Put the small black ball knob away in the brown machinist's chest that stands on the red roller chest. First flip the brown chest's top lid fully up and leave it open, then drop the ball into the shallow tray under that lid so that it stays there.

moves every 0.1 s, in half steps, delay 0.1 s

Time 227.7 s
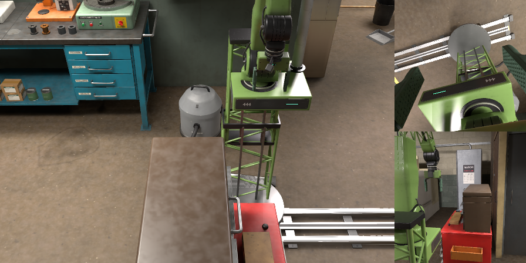C541 R569722567500600500400500506104e573569640

hold
B500500494
B500500479
B500500462
B500500452
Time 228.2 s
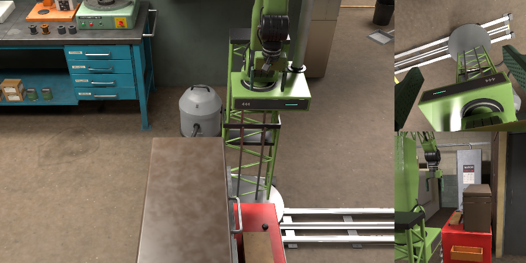C541 R565722567500600500400500510104e572569640

B500500453
B500500465
B500500484
hold
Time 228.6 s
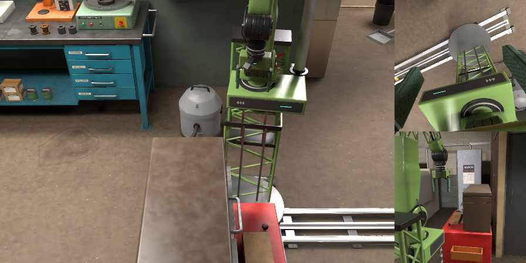C541 R553722569500600500402500522104e568569640

hold
hold
hold
R500502482499498504500
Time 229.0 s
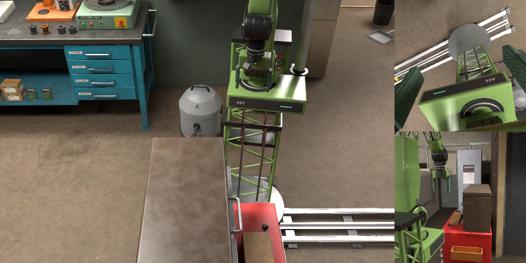C541 R553722569500600500402500522104e568569640

R498504459500496510500
R496506429499494517500
R494508410498494524500
R495508397497492526500
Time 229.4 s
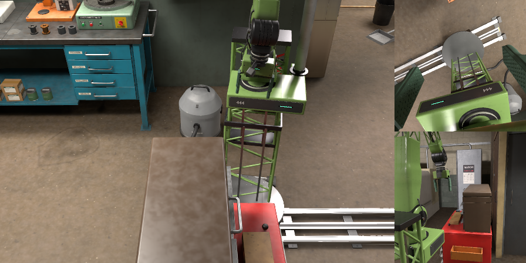C541 R552723558490600499402491518104e568570633

R494508391497492526500
R494508391497492526500
R494506391495492527500
R494506391497492529500
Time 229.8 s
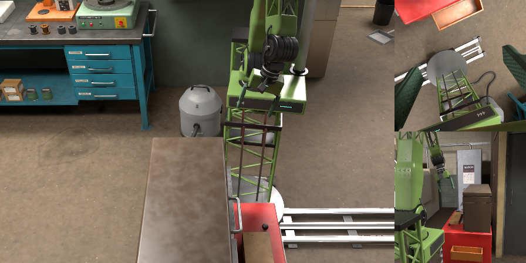C541 R551725534471596497405472513104e570573612

R494506391497492529500
R494506391495490527500
R494504391495490527500
R494504391495492527500
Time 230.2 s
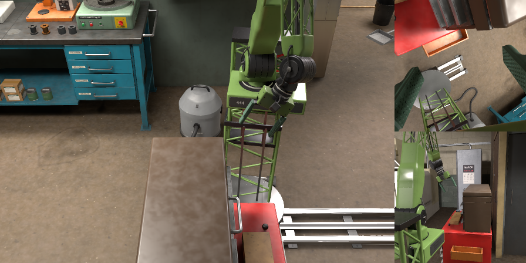C541 R550726511452588492412453508104e574580591

R494504391497492529500
R494504391497490529500
R496504392497490529500
R496504392495492527500
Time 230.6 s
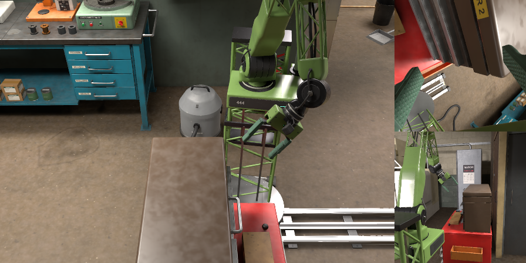C541 R549727487436576487423436503104e580589571

R496502392495492527500
R496500401497492526500
R496502414498492524500
R497502435497494519500
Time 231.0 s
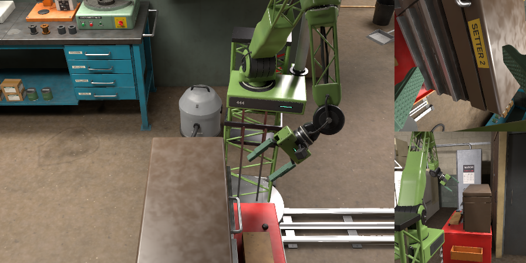C541 R548727464424562482437423501104e585600553

R498500459498496512500
R497498482
hold
hold
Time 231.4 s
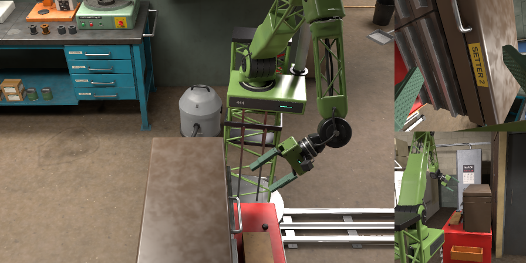C541 R548728457420556480442418500104e587606546

hold
R493504486501500506460
R483510470500500513460
R472522449499500520460
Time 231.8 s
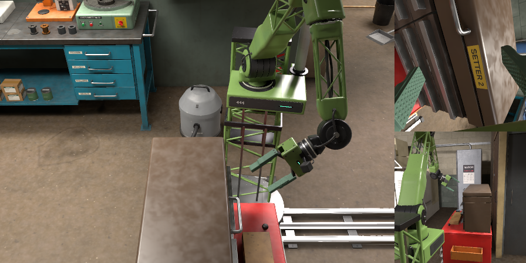C541 R547728455418554480445417500095e587607545

R463526435500500526460
R456528425500500528460
R454530423500500528469
R450528438499500523500
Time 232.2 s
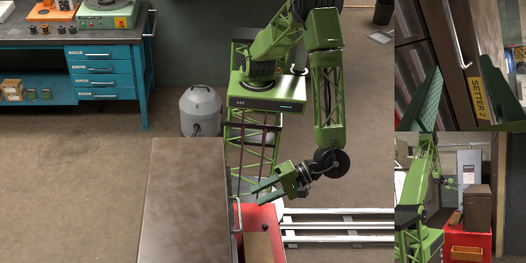C541 R538734440410538480461408500039e586619530

R449524455499498517500
R452518473500498510500
R457512486
R470508493
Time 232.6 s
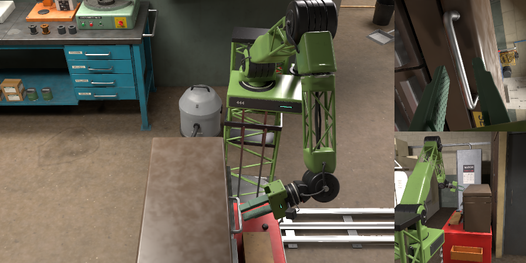C541 R528738431406529480471404500030e582631519

R481504497
R491502498
hold
hold
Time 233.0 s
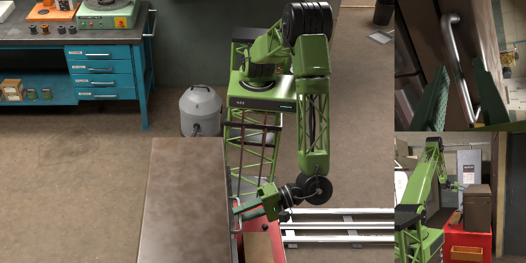C541 R524739431406528479471404500030e579632517

R500500500500500500476
hold
hold
hold
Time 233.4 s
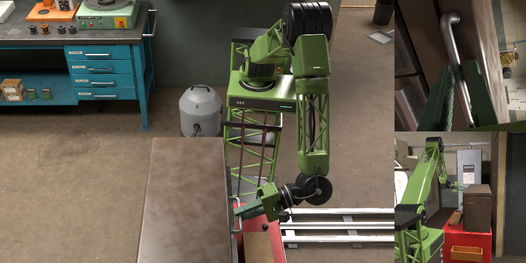C541 R524739431406528479471404500011e579633517

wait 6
R502496501
hold
hold
R500484503500500497500
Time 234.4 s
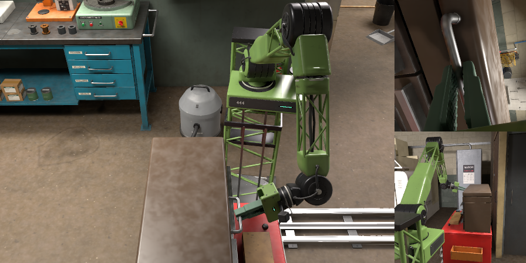C541 R524740431406529480471404500009e579633517

R497468503499500492500
R495440503499500486500
R487420503498500483500
R479406503499500479500
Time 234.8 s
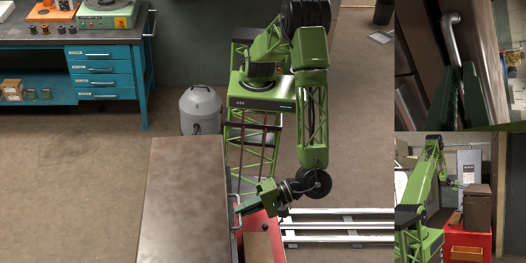C541 R524734431408535480465406500009e578627522

R471394504499500476500
R462394505498500475500
R455400504498500475500
R448406506499502476500
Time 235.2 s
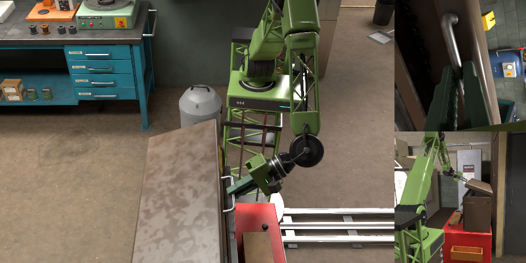C541 R518715431416551480448415500009e571613536

R441410506499500476500
R434414505498500475500
R428420505498500475500
R421426505498500475500
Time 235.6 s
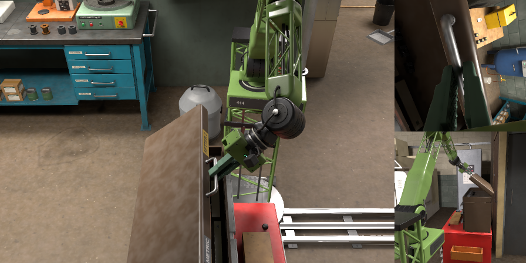C541 R506698431428567480432427500009e561604547

R417432506499500476500
R410440506499500476500
R407446506498500475500
R403456508498500475500
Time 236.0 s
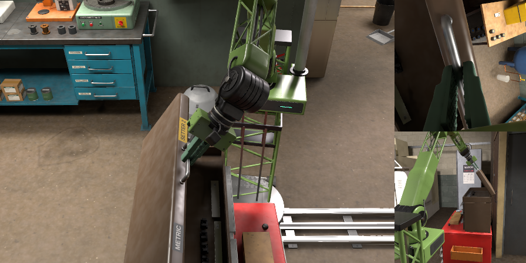C541 R489685431443580480419442500009e549602552

R398462507499500476500
R396472507499502476500
R397480508499502476500
R410488508499500479500
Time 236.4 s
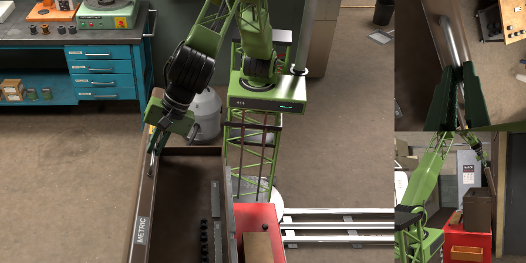C541 R469679431460589479409459500009e534605552

R424494507498500483500
R440496507500502487500
R450498508500502490500
R462498508499500494500
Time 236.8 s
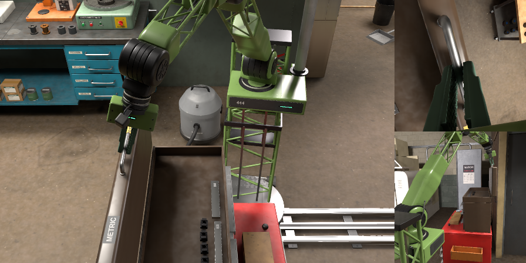C541 R453679431474594479404473500009e521612548

R472496508500500497500
hold
R491494508
hold
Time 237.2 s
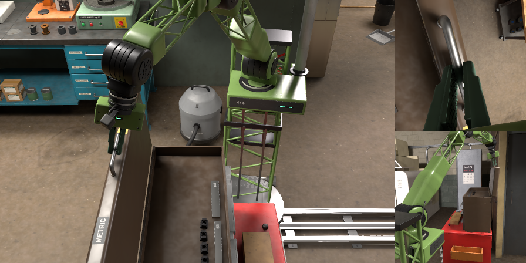C541 R448679431478595479403477500009e516615547

hold
R499490504500500500500
hold
R499490504
hold
R500490503
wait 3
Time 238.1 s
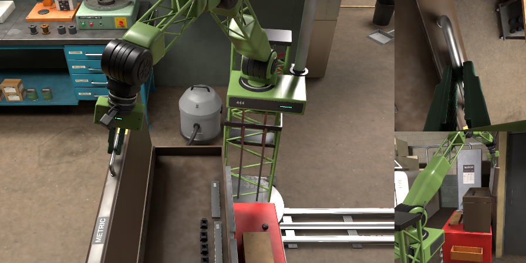C541 R448679431478595479403477500009e516615547

hold
hold
hold
R503490503
R502498501500500500520
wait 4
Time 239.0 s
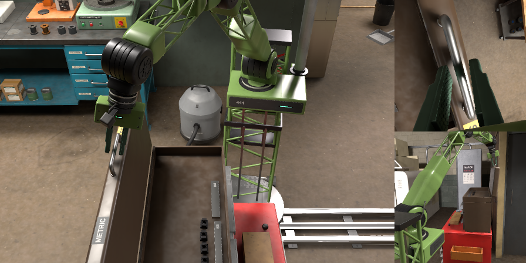C541 R449678431478595479403477500029e516615547

hold
R502498501500500500504
R505486504
R509468508499500502507
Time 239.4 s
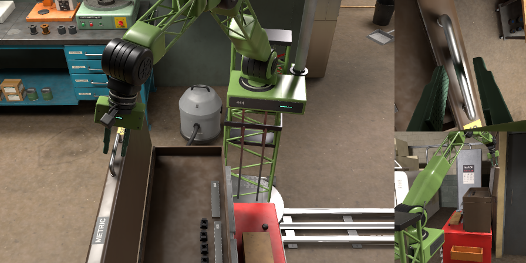C541 R449679431478595479403477500033e516615547

R524450518
R542442524501500498504
R570460532503500497500
R592490537505500497500
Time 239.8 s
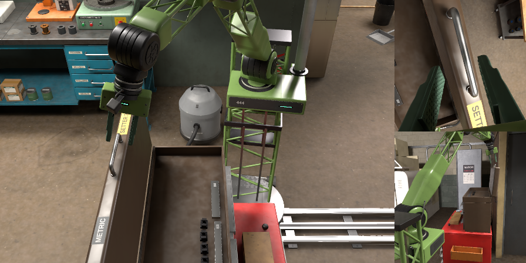C541 R454669434477595478403477500044e520610551

R605508540507500495500
R605518540507500495504
R600530539507500495500
R599538538508500494500
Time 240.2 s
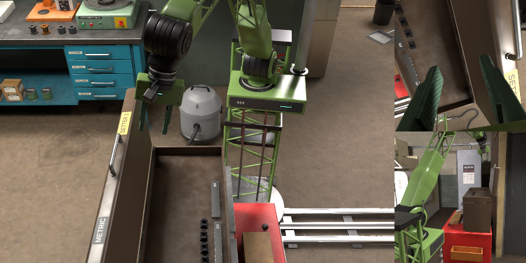C541 R475670443480596482402480500048e533600560

R594548537508500494500
R588558534506500492500
R584566533506500492500
R581572531507500495500
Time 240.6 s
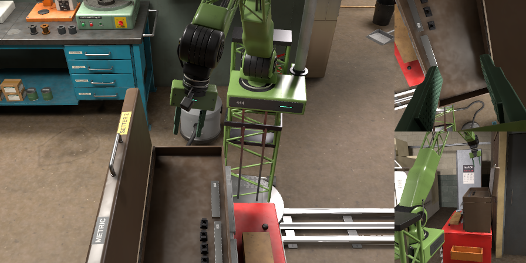C541 R496680451484598487401484499048e542594566

R577576530507500495500
R577576530508500494500
R574576530508500494500
R575578528507500495500
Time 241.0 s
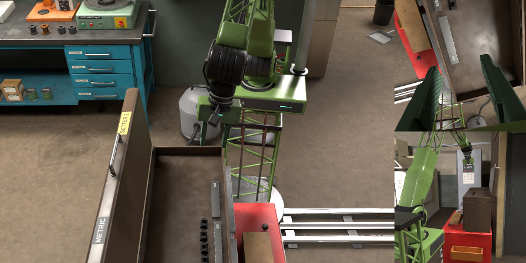C541 R513697458488599491401487498048e549592567

R575578528507500495500
R577576530508500494500
R575578528506502492500
R575578528505500494500
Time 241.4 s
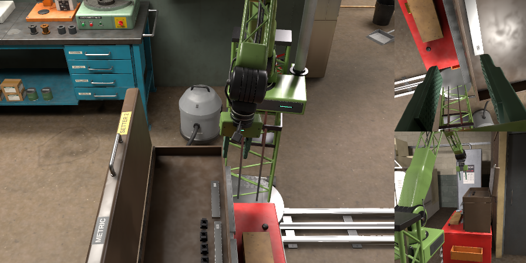C541 R530714464491600497400491498048e554593564

R572578529507500495500
R568582528507500495500
R563588524505500494500
R558590524505500494500
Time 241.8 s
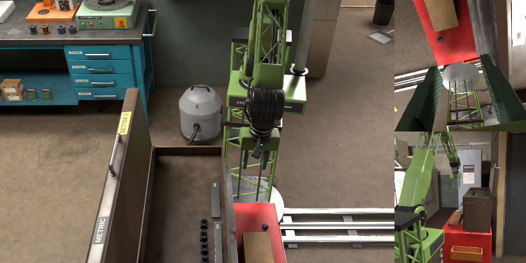C541 R546732470495600501400495498048e560596559

R553594523505500497500
R547598521504500498500
R540600520503500497500
R532602518503500497500
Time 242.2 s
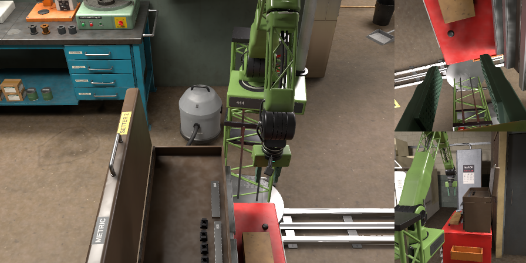C541 R558753475497600505400497498048e564603549

R524606515503500497500
R521608512
R514608511
R507608511
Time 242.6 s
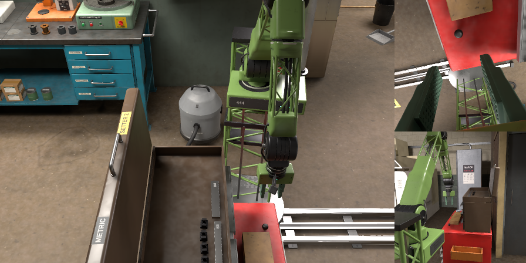C541 R563776479499600506400499498048e566614535

R502602507
R499590507
R499566504
R499544502
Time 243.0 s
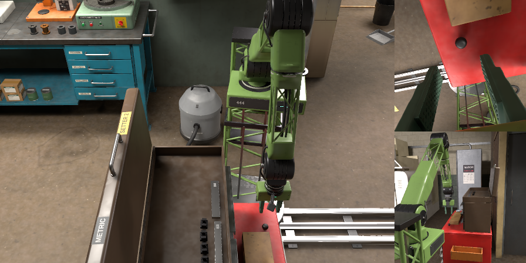C541 R564798481499600507400499498048e566628521

R500522503
hold
R500500500
hold
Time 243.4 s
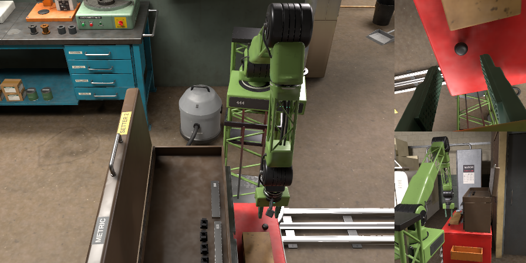C541 R564805481499600506400499498048e566633517

hold
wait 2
R498500499
hold
hold
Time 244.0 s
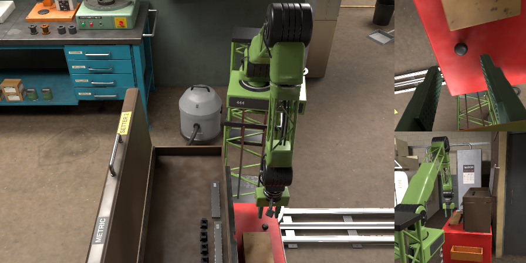C541 R564805481499600506400499498048e566633517

hold
R500514503501500498500
R501528506
R498548509
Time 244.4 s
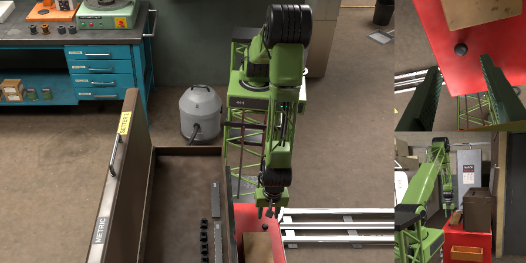C541 R564807481500600507400500498048e566634516

R500560513
R500562510
R502558507
R501548506
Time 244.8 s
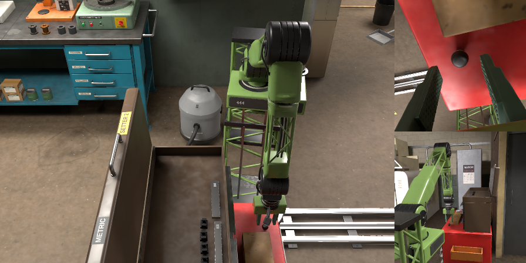C541 R564819483500600507400500498048e565643509

R500536503
R499524502
R500518503500500500479
R502512501
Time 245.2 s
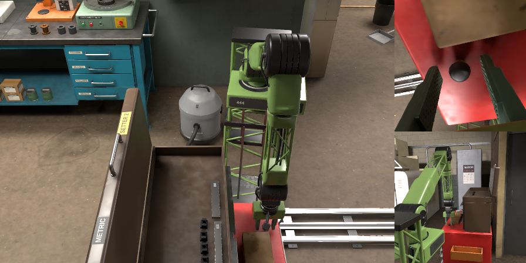C541 R564826484500600507400500498048e565650505

R500508500
hold
hold
R500500500500500500487
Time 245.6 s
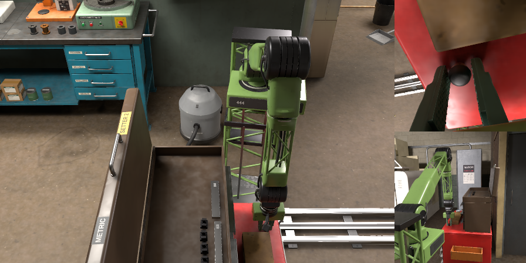C541 R564828484500600507400500498027e565652504

hold
hold
hold
hold
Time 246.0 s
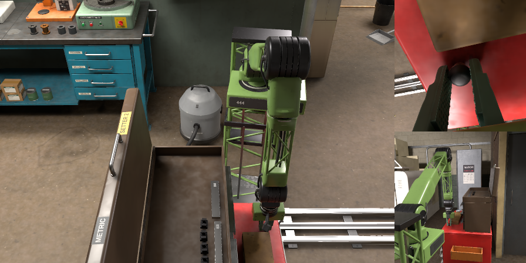C541 R564828484500600507400500498023e565652504

hold
R500484500
R500462497
R500432497
R498410496500502500500
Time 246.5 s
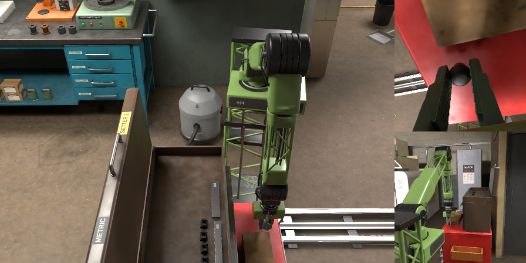C541 R564824484500600507400500498023e565648506

R495398496
R491394495
R491392495
R490392497
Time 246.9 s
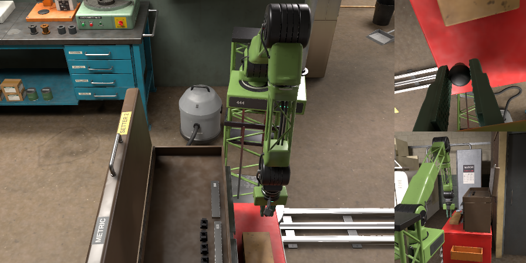C541 R563803483500600506400500499023e565631519

R488394498
R486394499
R486394499
R488394498
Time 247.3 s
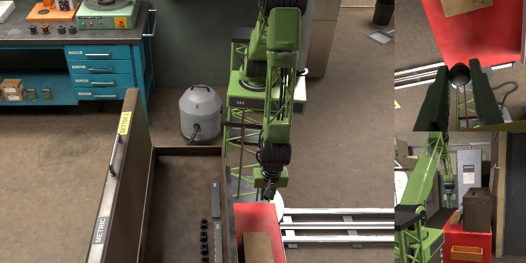C541 R560779482500600507400500498023e564615534

R486394499
R480396496
R470398496
R460404495
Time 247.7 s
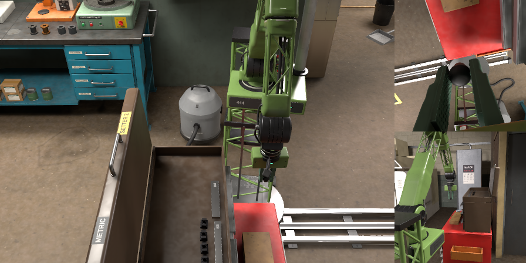C541 R557756482500600507400500499023e563602550

R444412492
R430422491
R416440488
R406456487
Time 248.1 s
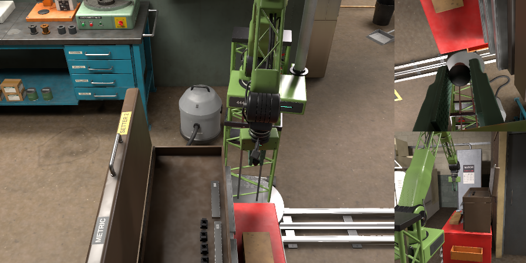C541 R545736481500600507400500499023e557595561

R398474485
R395488486
R393496484502500501500
R393500484
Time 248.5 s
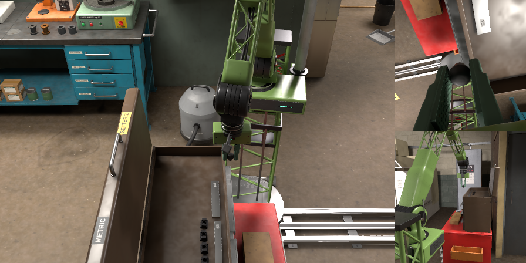C541 R524729478501600507400501498023e547596562

R394506487
R397514490
R415532492
R440550494
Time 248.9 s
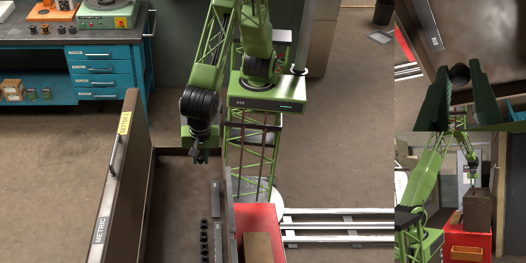C541 R500730475500600508400500498023e534601558

R470550499
R492538501
R500518503
hold
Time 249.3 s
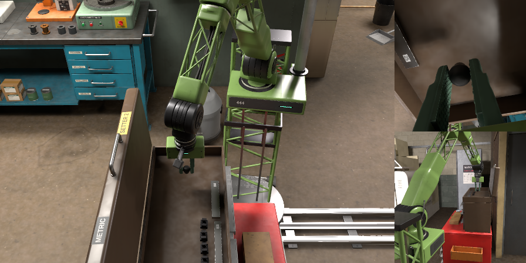C541 R492740474500600508400500498023e528606553

R500500500
R500500500
R500502500
R500512500
R499526502
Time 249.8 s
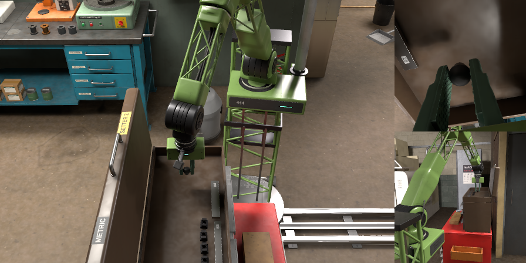C541 R492741474500600508400500498023e528606553

R499544502498498499500
R500556503
R500548503
R502534501
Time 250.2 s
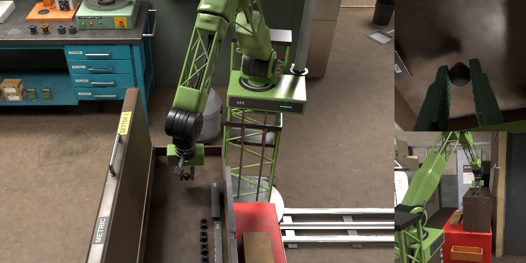C541 R492750475500600507400501498023e526609549

R500520503
R500516503
hold
hold
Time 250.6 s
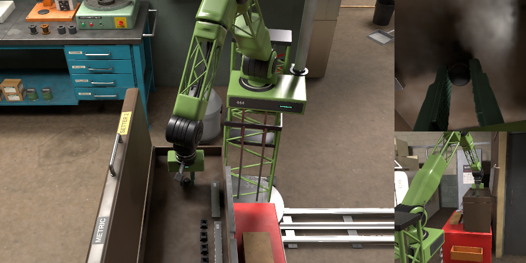C541 R492755475500600507400501498023e525612547

hold
hold
R500500500500500500515
R500500500
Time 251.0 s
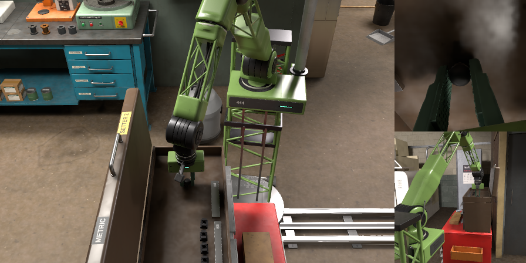C541 R492756475500600507400501498023e525612547

hold
hold
R500498500500500500504
R501486498
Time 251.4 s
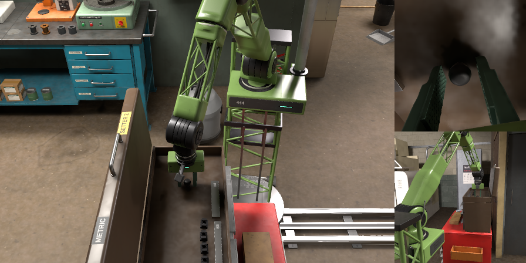C541 R492756475500600507400501498038e525612547

R500470497500500500510
R500444497
R501424496500500500516
R504410495
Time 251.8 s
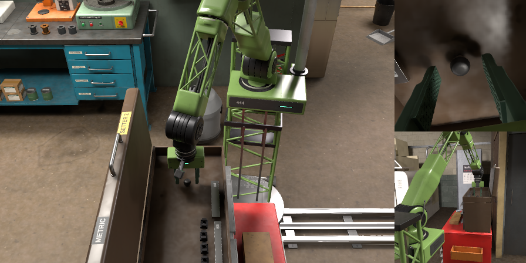C541 R492749475500600507400501498052e526609550

R508406499500500500523
R516406503
R526412509500500500525
R532424511
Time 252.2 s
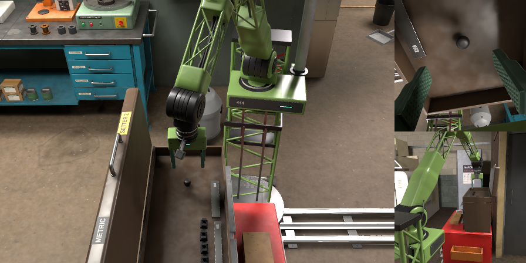C541 R494729475500600506400500498082e531601559

R534440515502500501514
R528458513
R521474509
R509488505
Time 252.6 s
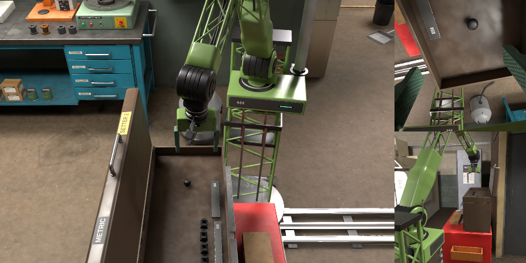C541 R501715478499600507400499498104e538594567

hold
hold
hold
hold
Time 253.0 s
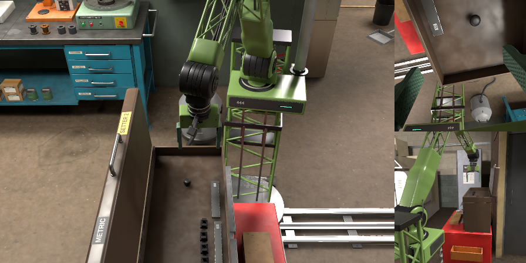C541 R502713478499600507400500498104e539594568

hold
hold
hold
hold
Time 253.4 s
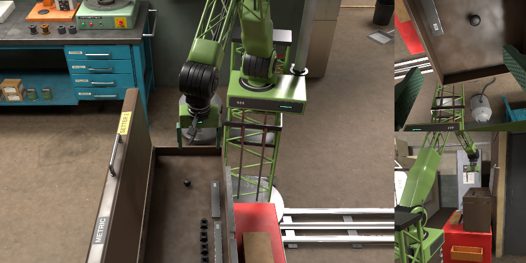C541 R502713478500600507400500498104e539594568

hold
hold
hold
hold
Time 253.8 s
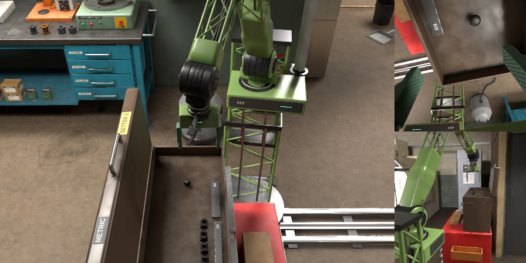C541 R502713478500600507400500498104e539594568

done
